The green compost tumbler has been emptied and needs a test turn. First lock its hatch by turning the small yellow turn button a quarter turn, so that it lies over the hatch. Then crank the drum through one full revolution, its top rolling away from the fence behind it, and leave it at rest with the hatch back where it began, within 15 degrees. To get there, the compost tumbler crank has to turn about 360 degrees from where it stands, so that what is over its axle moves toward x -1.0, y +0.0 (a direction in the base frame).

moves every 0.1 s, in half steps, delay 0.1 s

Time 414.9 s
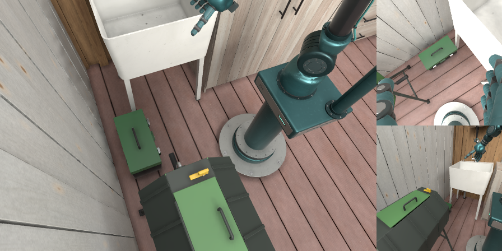C565 R516665432442582496516517597126t500424645i535574647m512574647r488574647l465574647

hold
R503500488503496499500t500503500i500496500m500496500r500496500l500496500
R507500468508488501500t500507500i500493500m500493500r500493500l500493500
R511500442515478500500t500510500i500490500m500490500r500490500l500490500
R514500424522466500500t500510499i500490499m500490499r500490499l500490499
R519500406529454499500t500509499i500490499m500490499r500490499l500490499
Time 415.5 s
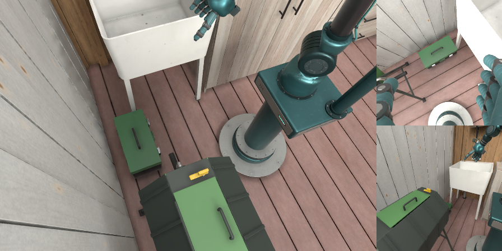C565 R517665425443582496507510599114t500432645i535565647m512565647r488565647l465565647

R522500394537442500500t500508500i500490500m500490500r500490500l500490500
R521502385541434500500t500507499i500490500m500490500r500490500l500490500
R520504387543428500500t500507499i500489500m500489500r500489500l500489500
R519504391545424501500t500507499i500488500m500488500r500488500l500488500
R519502395545422501500t500508500i500488500m500488500r500488500l500488500
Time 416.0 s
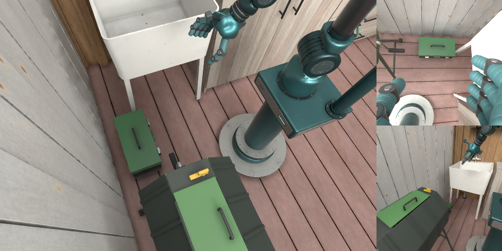C565 R522666399446584494457479587088t500442645i535549646m512549646r488549646l465549646

R517504399544422503500t500509500i500488500m500488500r500488500l500488500
R516504403544424503500t500510500i500488500m500488500r500488500l500488500
R515506405544422503500t500511500i500488500m500488500r500488500l500488500
R514506407542422502500t500511500i500488500m500488500r500488500l500488500
R514508408542420504500t500511500i500495500m500495500r500495500l500495500
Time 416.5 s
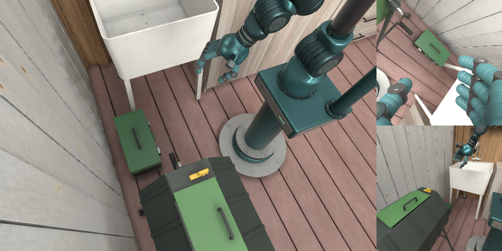C565 R526667375449585491417453531060t500453645i535531647m512531647r488531647l465531647

R514506408542420504500t500511500i500495500m500495500r500495500l500495500
R514508408542422504500t500511500
R514510408539422505500t500512500
R513512406539420505500t500502500i500499500m500499500r500499500l500499500
R511512405539418505500t500506498i500497499m500497499r500497499l500497499
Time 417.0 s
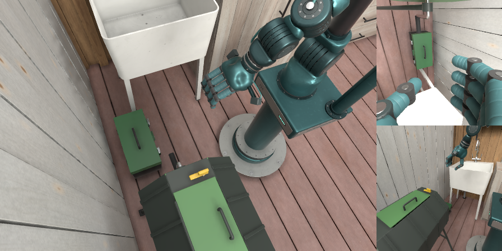C565 R530669353452587488423452458040t500466645i535525647m512525647r488525647l465525647

R510514402538418507500t500502499i500499500m500499500r500499500l500499500
R510518402538418507500t500505500
R511522399537420509500t500504500i500501500m500501500r500501500l500501500
R509526393536420508500t500504500i500501500m500501500r500501500l500501500
R506534390536420508500t500505499i500498500m500498500r500498500l500498500
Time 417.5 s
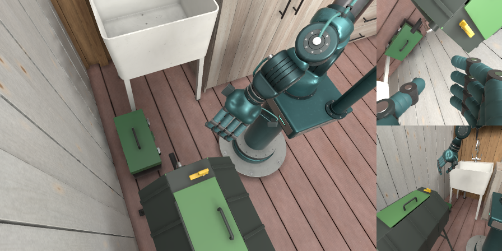C565 R532673329456589486473472408035t500471644i535524646m512524646r488524646l465524646

R499542392534424507500t500510497i500496499m500496499r500496499l500496499
R494550403527434507500t500500501i500501500m500501500r500501500l500501500
R488554419521446506500t500499501
R485554442516458504500
R484548465511470505500
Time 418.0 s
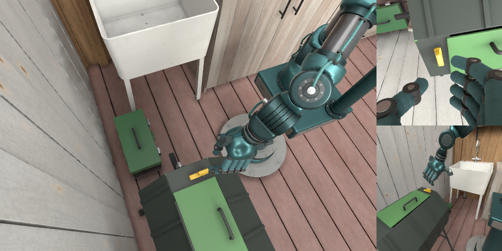C565 R531684305459590484528496404032t500474644i535524646m512524646r488524646l465524646

R487532484506482502500
R494516493
hold
hold
hold
R493510506t500502500i500499500m500499500r500499500l500499500
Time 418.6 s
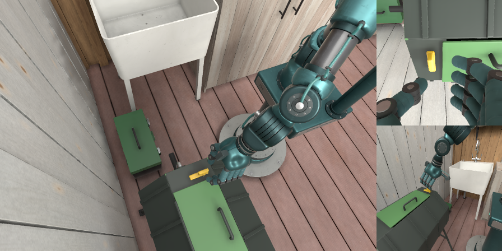C565 R530690302460590483538500408033t500474644i535525646m512525646r488525646l465525646

R487522510t500505500i500496500m500496500r500496500l500496500
R482534512
R481540510t500505500i500496500m500496500r500496500l500496500
R480544507t500505500i500496500m500496500r500496500l500496500
R480542502t500505500i500496500m500496500r500496500l500496500
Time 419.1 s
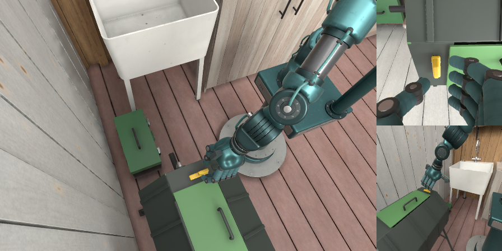C565 R526696304460590483538500408024t500478644i535521646m512521646r488521646l465521646

R483536500t500505500i500496500m500496500r500496500l500496500
R487528499t500505500i500496500m500496500r500496500l500496500
R492520499t500505500i500496500m500496500r500496500l500496500
R494512498t500505500i500496500m500496500r500496500l500496500
R496506498t500505500i500496500m500496500r500496500l500496500
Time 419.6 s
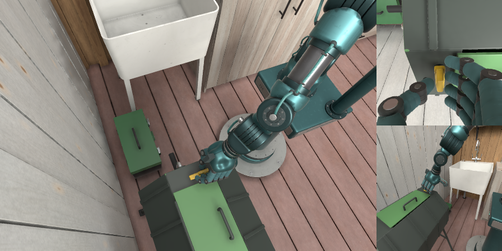C565 R523704304460590483538500408012t500484644i535515646m512515646r488515646l465515646

Rt500505500i500496500m500496500r500496500l500496500
Rt500505500i500496500m500496500r500496500l500496500
Rt500499500i500496500m500501500r500501500l500496500
Ri500496500l500496500
R498502499502494501500i500496500l500496500
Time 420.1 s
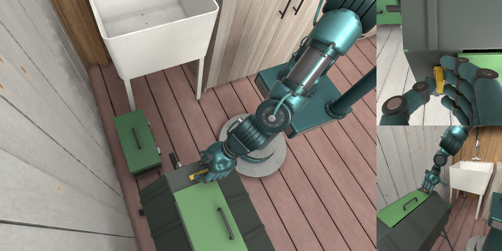C565 R522704304460590483538500408008t500487645i535509646m512513647r488513647l465509646

R497502501500484500500i500496500l500496500
R499500502500466500500t500506498i500500499m500498499r500498499l500500499
R498500504500450500500t500511496i500498499m500495499r500495499l500498499
R498500504500434500500t500508497i500500499m500496499r500497499l500500499
R496500505500422500500t500508497m500495499
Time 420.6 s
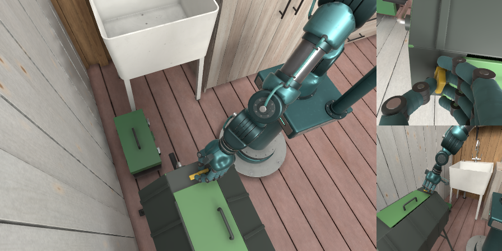C565 R522704304465590474560500420007t500488644i535506646m512515647r488511646l465506646

R496500505500412500500m500492498
R495502502500408500500t500509497i500499500m500489497r500498500l500499500
R495502502500404500500t500509496m500489496r500498499
R495502502500404500500t500510496m500488496r500497499
R496502500500406500500t500511495i500498499m500487495l500498499
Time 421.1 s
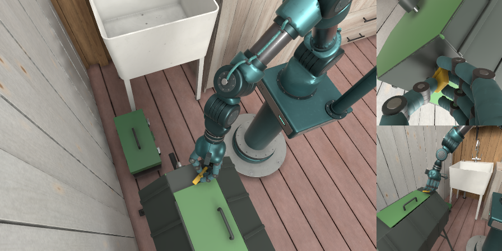C565 R521704304491590457598501480008t500488644i535505645m512518648r488510646l465505645

R494502500501410498500
R496502500501420498500t500513494i500498499m500487495r500497499l500498499
R496502500500432500500
R496502500500446500500t500514494m500486495r500496499
R497502501500460500500t500515493i500499500l500499500
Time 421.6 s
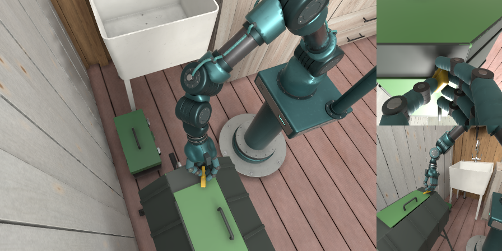C565 R521704304519590460590500544007t500488644i535503644m512517648r488510646l465503644

R497502501500472500500
R499502502500482500500t500516492i500498499m500484494r500495498l500498499
R499502502500488500500
Rt500518491i500498499l500498499
hold
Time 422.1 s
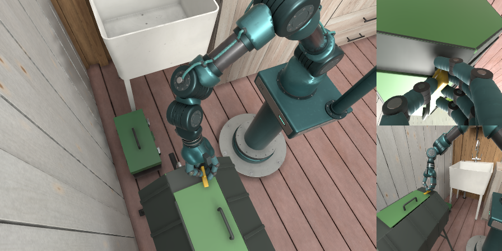C565 R521704304527589464580500560007t500489644i535501644m512517648r488510646l465501644

Rt500519491m500483494r500494498
Rt500520490i500499500l500499500
Rt500515492m500486495r500495498
R498500504t500505498m500495499r500498499
R498498504t500499500i500501500m500501500r500501500l500501500
R498496504i500502500l500502500
R496494505t500499500m500501500r500501500
R494484508i500502500r500501499l500502500
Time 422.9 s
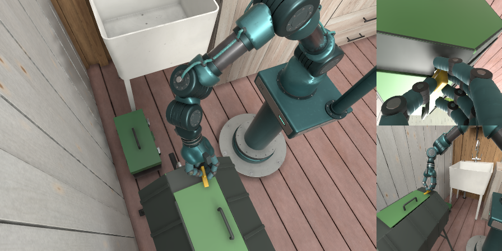C565 R521703304527589464580500561010t500487644i535501643m512519648r488511646l465501643

R489474515t500497499i500504500m500503499r500503499l500504500
R485460526t500493500i500511502m500506499r500508500l500511502
R482454540502502501500t500490500i500515502m500508499r500511501l500515502
R477452562502504505500t500488500i500515502m500509499r500512501l500515502
R472460584503508508500t500487500i500516501m500509499r500512500l500516501
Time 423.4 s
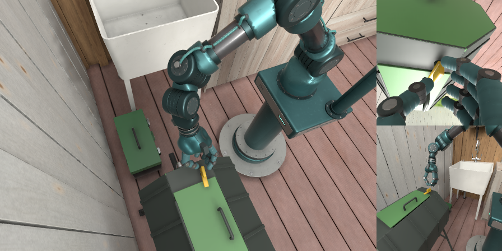C565 R518697309526590465580500560020t500482644i535510645m512524647r488518646l465510645

R472480601503512510500t500486500i500517501m500510500r500512500l500517501
R473504608504516510500t500486500i500516501m500511500r500512500l500516501
R477532605506524511500t500487500i500514501m500511500r500512501l500514501
R481552594507532509500t500490500m500506500r500507500
R486572581507538509500i500505500r500503500l500505500
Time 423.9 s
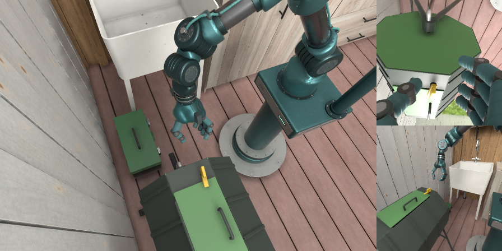C565 R511695334514593465587506548056t500464645i535535647m512540647r488537647l465535647

R488586571507540509500m500499500
R493598560505538513500m500498500
R493606553505534515500m500497500
R495610543504530517500
R495616534503526519500
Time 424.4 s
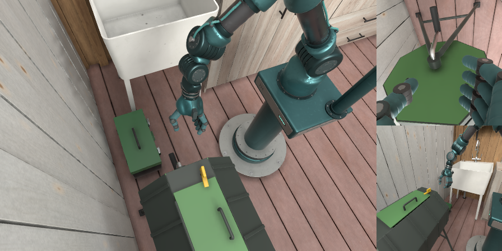C565 R508718350494594467597513520061t500460644i535538647m512539647r488538647l465538647

R496618526502522520500
R495620517502518522500
R495620511502514522500
R493622506502510520500
R492622499503506519500
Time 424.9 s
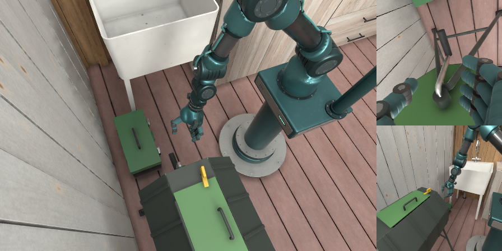C565 R506746355473592471596529505061t500460644i535538647m512539647r488538647l465538647

R488620493503504519500
R486618486504500517500
R482618480504498512500
R476616473503496508500
R471614466503494503500
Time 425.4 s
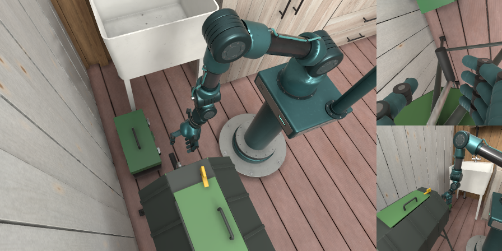C565 R503775353462589473591541505061t500460644i535538647m512539647r488538647l465538647

R464610466503494503500
R460606466504494502500
R456600469501496503500
R458592470501496503500
R467580476502496501500
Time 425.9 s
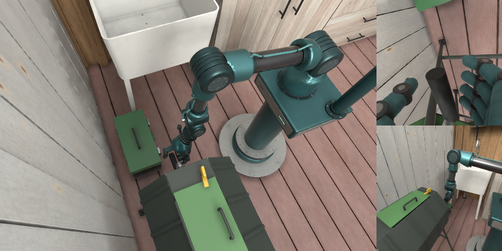C565 R493801345461588473590542510061t500460644i535538647m512539647r488538647l465538647

R472564480502496501500
R479546487
R485534489
hold
R499506497
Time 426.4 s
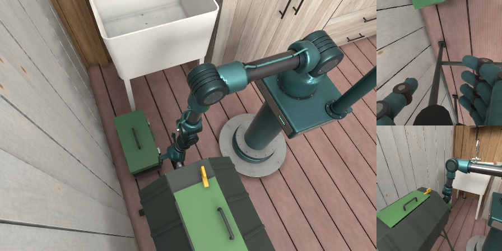C565 R488814341462588474590543512061t500460644i535538647m512539647r488538647l465538647

hold
R500500500
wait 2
R507486505t500502500i500498500m500498500r500498500l500498500
R513470510i500499500m500499500r500499500l500499500
R522448515500502500500t500508499i500497500m500497500r500497500l500497500
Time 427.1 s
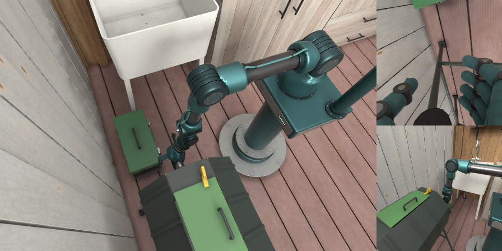C565 R488814341462588474590543512060t500460644i535538647m512538647r488538647l465538647

R529434518t500503500
R536414523498504499500t500505500m500497500l500497500
R542402530496504498500t500499500l500499500
R542394534496506498500t500499500m500499500
R541394536499506497500
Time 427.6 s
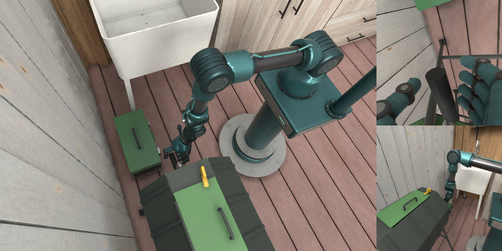C565 R495796346461588473590543509053t500464644i535536647m512535647r488536647l465535647

R533392535499506497500
R528386533497506497500
R519384527494506493500
R517382522494506489500
R510380517493502484500
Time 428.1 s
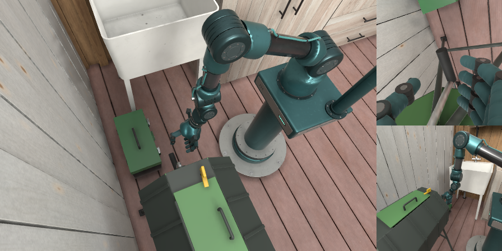C565 R503770354462588473591541504054t500463644i535536647m512535647r488536647l465535647

R510380513494500483500
R505378509494498483500
R505378504494494483500
R501378498496490483500
R501380492496486483500
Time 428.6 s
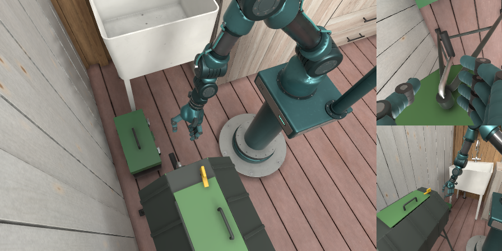C565 R506740357473591469596529502054t500463644i535536647m512535647r488535647l465535647

R502380486496484483500
R502380479495480485500
R503384471496476488500
R505386461496474488500
R507394451495480485500
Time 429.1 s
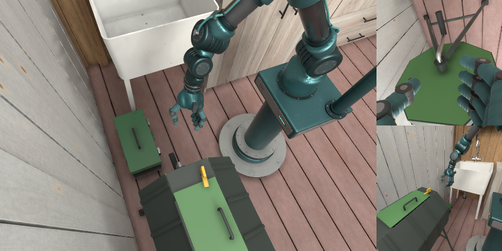C565 R507711353490593463597517515054t500463644i535536647m512535647r488535647l465535647

R510400439494488483500
R516412424494492483500
R520426413495494485500
R524448408495494487500
R525468413496496490500
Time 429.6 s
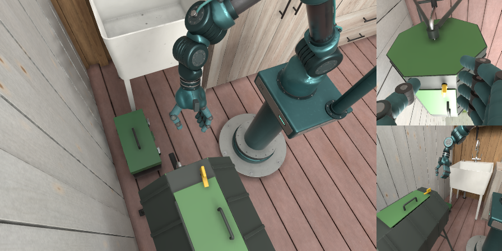C565 R511688338506591460596505526054t500463644i535536647m512535647r488535647l465535647

R522488425497496492500
R518496440498498495500
R511500468
hold
R501500498
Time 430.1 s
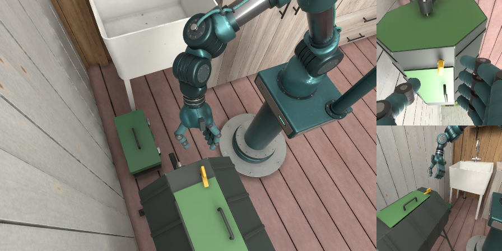C565 R516684321512590459596500528054t500463644i535536647m512535647r488535647l465535647

hold
hold
R503508488t500503500i500496500m500496500r500497500l500496500
R507518477t500505500i500495500m500495500r500495500l500495500
R512528466i500495500m500495500r500495500l500495500
R513534464498500499500t500505500i500495500m500495500r500495500l500495500
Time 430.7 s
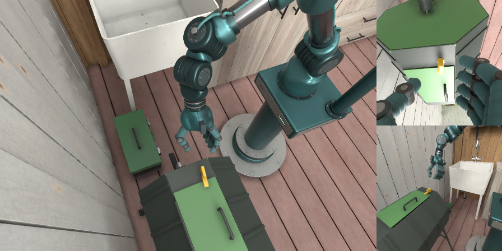C565 R516685319512590458596500528050t500465644i535533647m512533647r488533647l465533647

R514542460t500505500i500495500m500494500r500495500l500495500
R514546460t500505500i500495500m500494500r500495500l500495500
R513546462t500505500i500495500m500494500r500495500l500495500
R511546468t500505500i500495500m500494500r500495500l500495500
R509542473t500505500i500495500m500494500r500495500l500495500
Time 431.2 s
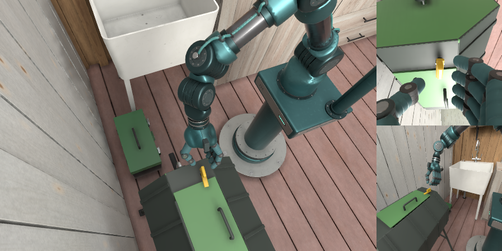C565 R519695310513590458596500528037t500470644i535526647m512525647r488526647l465526647

R507536477t500505500i500495500m500494500r500495500l500495500
R504526484t500505500i500495500m500494500r500495500l500495500
R503522488t500505500i500495500m500494500r500495500l500495500
R503516493t500505500i500495500m500494500r500495500l500495500
R502510494t500505500i500495500m500494500r500495500l500495500
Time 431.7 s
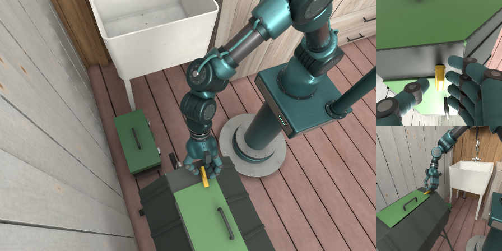C565 R521703305512590458596500528023t500477644i535519647m512516647r488519647l465519647

Rt500505500i500495500m500499500r500495500l500495500
Rt500505500i500495500r500495500l500494500
Rt500505500i500495500r500495500l500494500
Rt500505500i500494500r500495500l500494500
Rt500505500i500494500r500499500l500494500
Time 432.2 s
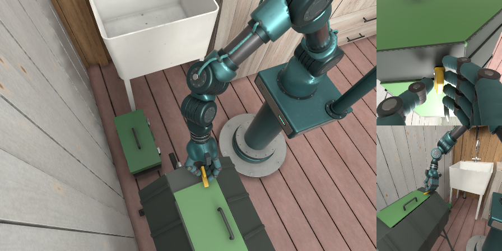C565 R521704304512590458596500528012t500483644i535512647m512514647r488512647l465511647

Rt500505500i500494500l500495500
R498502499500496500500t500505500
R498502499500490500500t500501499i500499499m500498499r500498499l500499499
R498502499500478500500t500508496i500497498m500494498r500494498l500496498
R498502499500468500500t500516492i500494497m500491497r500490497l500494497
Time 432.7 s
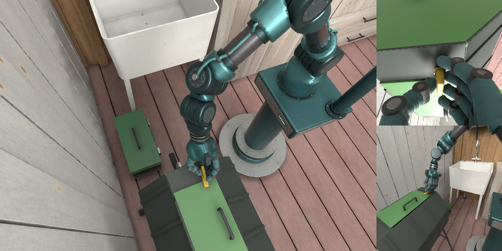C565 R521704304514590458595500531008t500487645i535505647m512514647r488512647l465505647

R496502498500460500500t500521489i500493497m500488496r500489496l500492497
R496500498500456500500l500494497
R498502499500456500500i500496498m500486495
R497502501500458500500m500484494
R497502501499464502500t500518490
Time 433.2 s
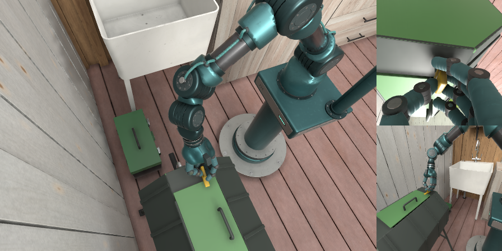C565 R521704304526590464581499558005t500490643i535498643m512516647r488510647l465497643

R499502502497470501500
R499502502497478501500m500485494
R499502502500484500500m500486495
R499502502499490502500
hold
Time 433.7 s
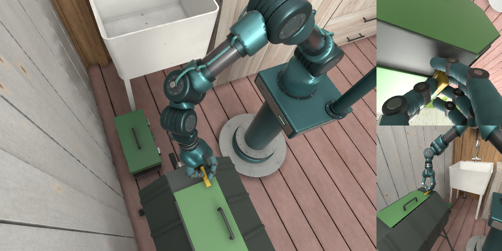C565 R521704304533590471567499574005t500489643i535497643m512516647r488509647l465496643

hold
Rt500518491m500487496r500493497
Rt500509496m500493498r500497499
R498500504t500499500m500500501r500501500
R498498504i500501500m500501500l500501500
R497494503
R493486506t500500499i500502500m500502499r500501499l500502500
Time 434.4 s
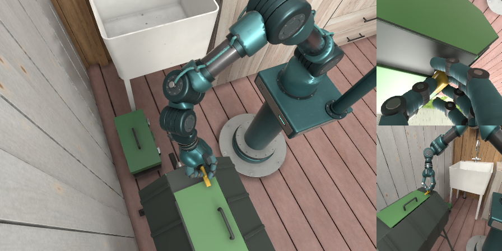C565 R521704304533590471566500575009t500487644i535497642m512518648r488511647l465497642

R488474513t500499499i500503500m500500499l500503500
R483460525t500495500i500507501m500503499r500506500l500507501
R479454537500500500500t500490501i500517503m500507499r500509500l500517503
R474452558501506503500t500487501i500517503m500509500r500511500l500516503
R471458577504512506500t500486501i500519503m500510500r500511500l500519503
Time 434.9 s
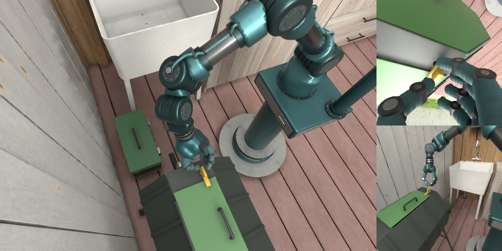C565 R517696310533590471566500576020t500483644i535508644m512524647r488517647l465508644

R473474593506522507500t500486500i500519502m500510500r500511500l500516502
R477496594508530506500t500486500i500517501m500511500r500512500l500516501
R482516588509536504500t500486500i500516500m500512500r500512500l500517500
R485530580508538506500t500489500i500512500r500510500l500514500
R488546573508538506500i500507500m500505500l500509500
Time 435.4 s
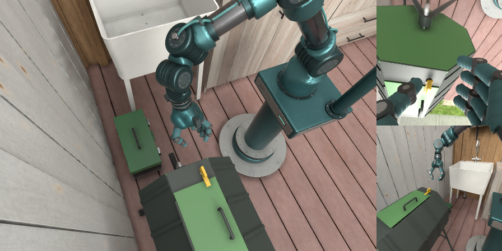C565 R511693331522593470581500559054t500465645i535533647m512539647r488534647l465532647

R489560569508540507500m500501500
R492574562506538511500m500499500
R493586560505538513500m500498500
R496596552504536517500m500497500
R496602546501532518500m500497500
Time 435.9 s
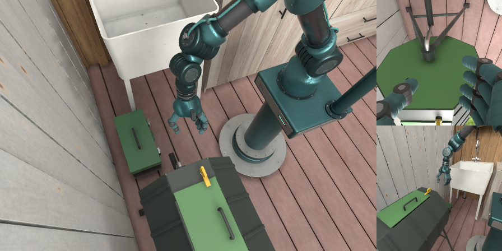C565 R508710346505595469595505531062t500460645i535538647m512541647r488538647l465538647

R497608538500528522500
R496612531500524522500
R497614523500520522500
R495616517499516523500
R494618508501512524500
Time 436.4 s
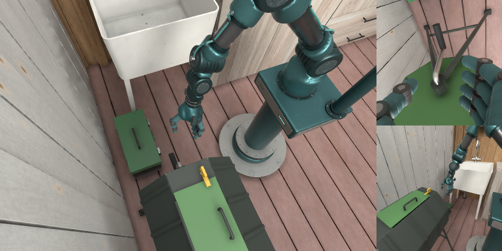C565 R507737354483594470597521510061t500460644i535538647m512539647r488538647l465538647

R494618504502510522500
R493618497501506520500
R490618492501504518500
R485616485502500516500
R480612479502498512500
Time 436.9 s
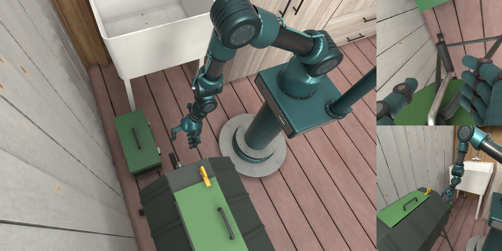C565 R505766355465590472593537505061t500460644i535538647m512539647r488538647l465538647

R475612472501496507500
R471610466502496505500
R464606466503494503500
R460602466
R458596470502496501500
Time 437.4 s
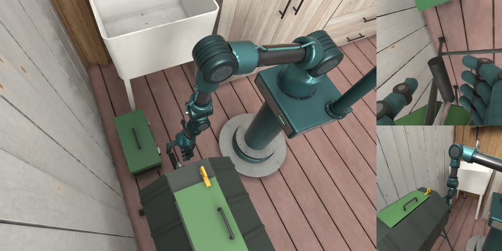C565 R497792348462588473591542509061t500460644i535538647m512539647r488538647l465538647

R461590473502496501500
R468576478501496503500
R473562480501496503500
R480546485
R485532489
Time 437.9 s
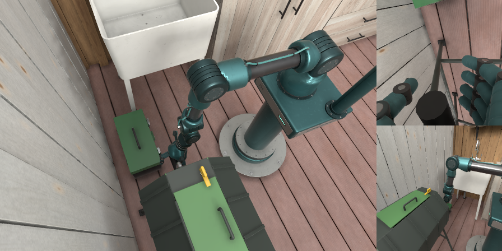C565 R489811342462588472590542512061t500460644i535538647m512539647r488538647l465538647

R492516494
hold
R500500500
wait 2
Rt500497500i500491501m500490501r500491501l500491501
Ri500488499m500487499r500488499l500488499
Ri500487498m500487498r500487498l500487498
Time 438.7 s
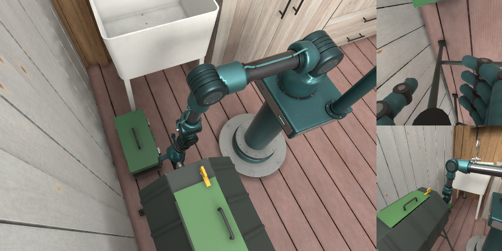C565 R488814341462588473590543512060t500459644i535537647m512537647r488537647l465537647

Ri500487497m500487497r500487497l500487497
Ri500487497m500487497r500487497l500487497
Ri500487496m500487496r500487496l500487496
Ri500488496m500488496r500488496l500488496
Ri500488495m500488495r500488495l500488495
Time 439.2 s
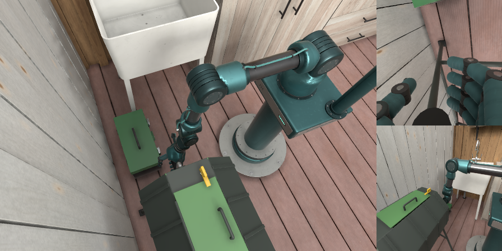C565 R488814341462588472590543512041t500457644i535516643m512516644r488517643l465517643

Ri500488495m500488495r500488495l500488495
Ri500489494m500489494r500489494l500489494
Ri500489494m500489494r500489494l500489494
Ri500489493m500489493r500489493l500489493
Ri500490493m500490493r500490493l500490493
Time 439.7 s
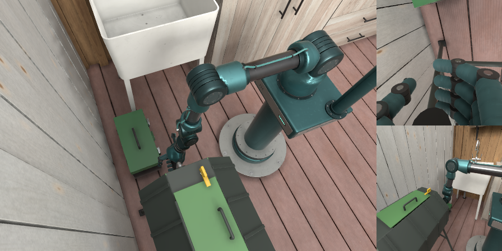C565 R488814341462588472590543512026t500457644i535501636m512501637r488501636l465501636

R493500497i500490492m500490492r500490492l500490492
R480498492i500491492m500491492r500491492l500491492
R465496486499500502500i500491492m500491492r500491492l500491492
R448492479498500506500i500492491m500492491r500492491l500492491
R433484473498500506500i500493492m500493492r500493491l500492491
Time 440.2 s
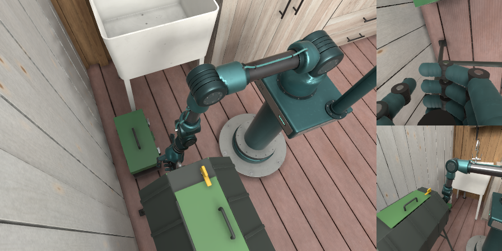C565 R485814340462588472589543513010t500457644i535485624m512485624r488485624l465487625

R422474468498500504500i500495493m500495493r500495493l500492491
R413458464498502504500i500497494m500497494r500497494l500493491
R406442461498502506500i500499495m500499495r500498495l500493491
R406424461496502505500t500499500i500499495m500499495r500499495l500494490
R411408464497500503500t500502500i500500496m500500496r500499496l500494491
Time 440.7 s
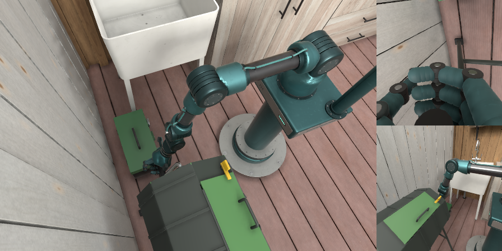C565 R468809332456585471586549512001t500458644i535478613m512478614r488478613l465479614

R422394468497500501500t500503499i500500496m500500496r500500496l500495491
R435384474497502501500i500500496m500500496r500500496l500497493
R452376480497502501500i500500496m500500496r500500496
R469370487i500500496m500500496r500500496l500499496
R487368495i500500496m500500496r500500496
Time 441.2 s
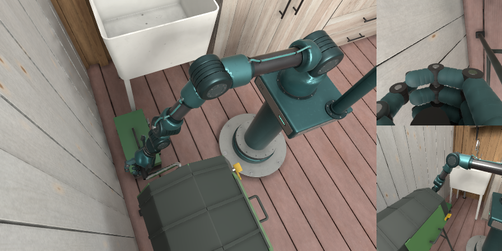C565 R451785326453583470585552511000t500460643i535477607m512477607r488477607l465474604

R506368502i500500496m500500496r500500496
R524372510500500496500t500501500i500500496m500500496r500501496
R541376517502500494500t500503499i500501496m500500496r500501496l500498497
R556386523503500493500t500503498i500501496m500501496r500501496l500498496
R574396530502500490500t500502498i500501497m500501496
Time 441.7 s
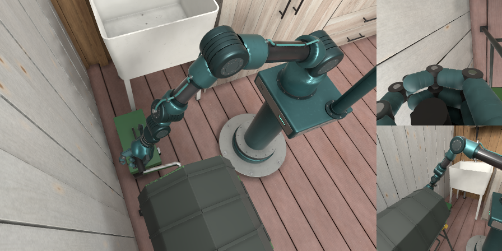C565 R454756327453583470585552512000t500462642i535478601m512478601r488478600l465475604

R588412538502500490500
R597430542502500490500t500502498i500500499r500500499
R607448544502500490500t500502498l500499496
R613466546503500488500t500503498l500499496
R617486548505500489500m500501498l500499496
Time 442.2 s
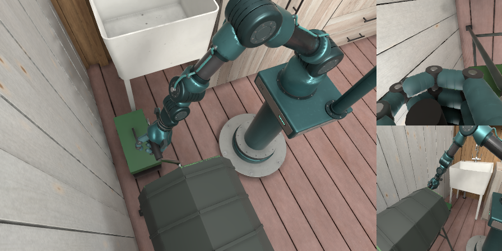C565 R475736335458586472588546512000t500465640i535478598m512478598r488478598l465474601

R618502548504500491500m500501497r500501499l500499497
R618520548504500491500m500501496
R615536547504500491500r500501498
R607554544504500491500
R604576542503500493500m500499501r500500498
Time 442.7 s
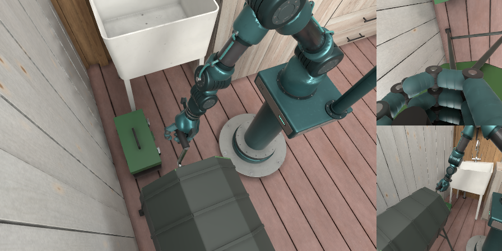C565 R501737346465590475591539514000t500467638i535478598m512479597r488478598l465473597

R591594537500500494500
R578606532500500494500
R561616525500500494500r500500501
R548624520502500496500
R533630514
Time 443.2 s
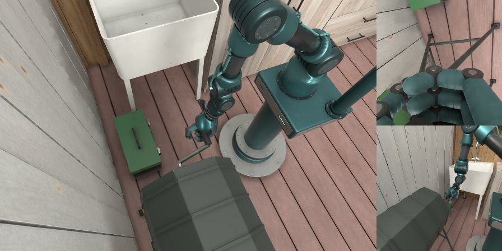C565 R522756355470593477593533515000t500467638i535478598m512478598r488479597l465473597

R515632506
R493636497
R472634489
R450628480497500501500
R432618472
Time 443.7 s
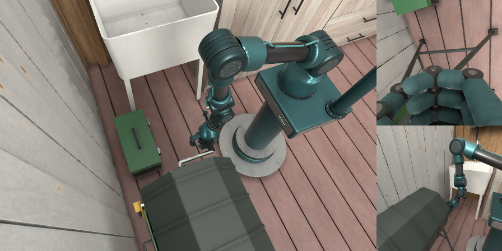C565 R526786356469592477593535514000t500467638i535478598m512478598r488479597l465473597

R419606467499498502500
R406590461499498502500
R399570457497498503500
R399550457497500501500
R404530461498500499500
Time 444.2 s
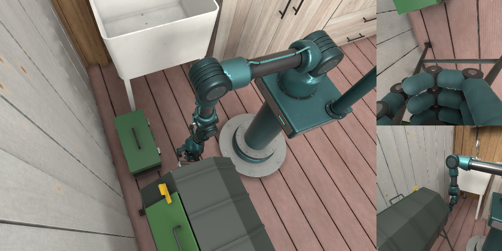C565 R508810349464590475591540514000t500467638i535478598m512478598r488479597l465474598

R413516464498500499500
R424504469
R439496475497502497500
R452494480
R467492486498502495500
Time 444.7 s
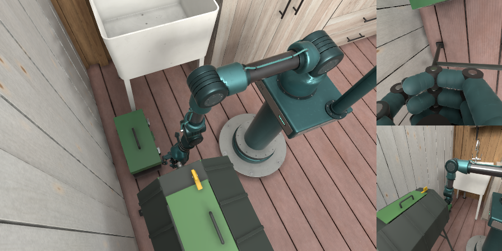C565 R491815342460588473588545514000t500467638i535478598m512478598r488479597l465475599

R480494492
hold
hold
hold
R494496500t500491505i500537542m500537542r500537542l500547544
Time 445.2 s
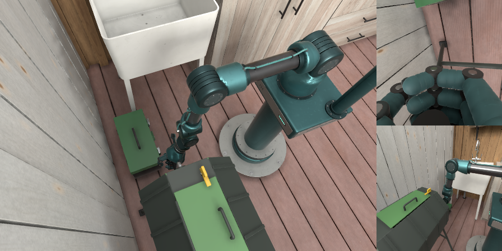C565 R487815340460588473589544514000t500467638i535478598m512478598r488479597l465474599

Rt500484506i500568549m500568549r500568549l500599543
R497496503t500482505l500608526
R500500504t500483503i500551513m500543512r500542514l500554506
R500502504t500485501i500525501m500527501r500527501l500511499
R500502504t500486500i500518499m500519499r500519499
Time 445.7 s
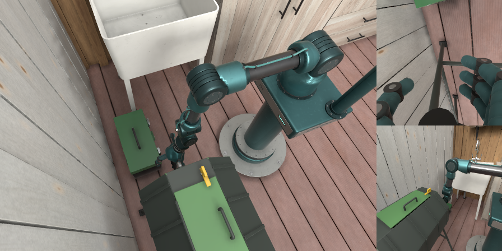C565 R486814341461588473589543513071t500452644i535542647m512540647r488541647l465570643

Rt500488499i500514500m500518500r500517499l500498503
R502498505t500490499i500514500m500515500r500514500l500504502
R507490505t500489500i500508501m500513500l500507501
R510480508500502500500t500489500i500510500m500508500r500511500l500504501
R516464513498502499500i500507500m500506500r500508500l500506500
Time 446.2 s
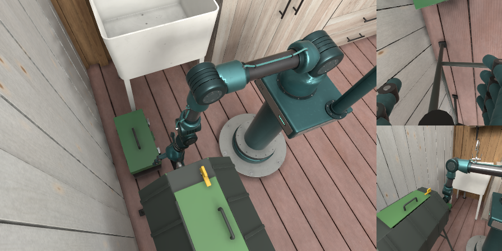C565 R487814342462588473589543513111t500435645i535565647m512565647r488565647l465567647

R522448520498504499500m500504500
R527430528496506498500t500496500
R533418535497508497500
R534408549495510496500
R532406554495512496500
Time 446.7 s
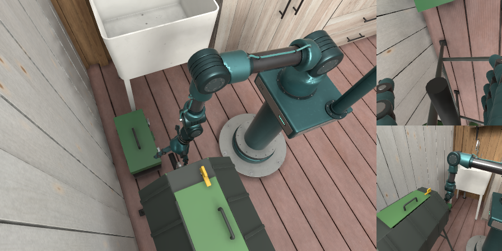C565 R493800347461588473590542508126t500424645i535574647m512574647r488574647l465574647

R525414560493514495500
R517430554493514495500
R511446548493514495500
R506462537495510496500
R504480523497506497500
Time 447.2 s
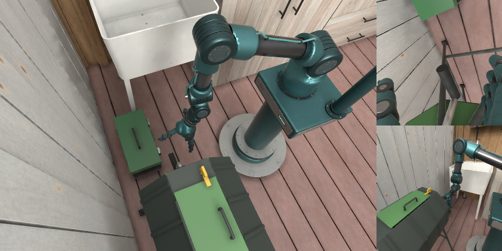C565 R498781360461588473592539496126t500424645i535574647m512574647r488574647l465574647

hold
hold
R500500500
hold
hold
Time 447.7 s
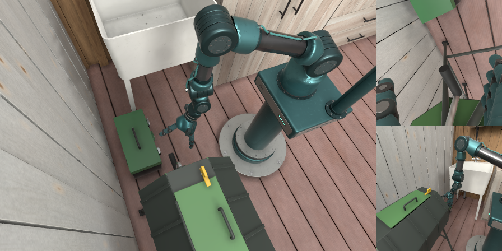C565 R499778363462588472592538493126t500424645i535574647m512574647r488574647l465574647

hold
hold
hold
hold
hold
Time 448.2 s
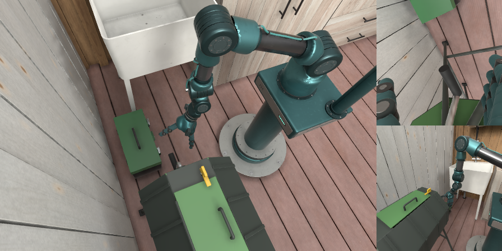C565 R499778363462588472592538493126t500424645i535574647m512574647r488574647l465574647

done
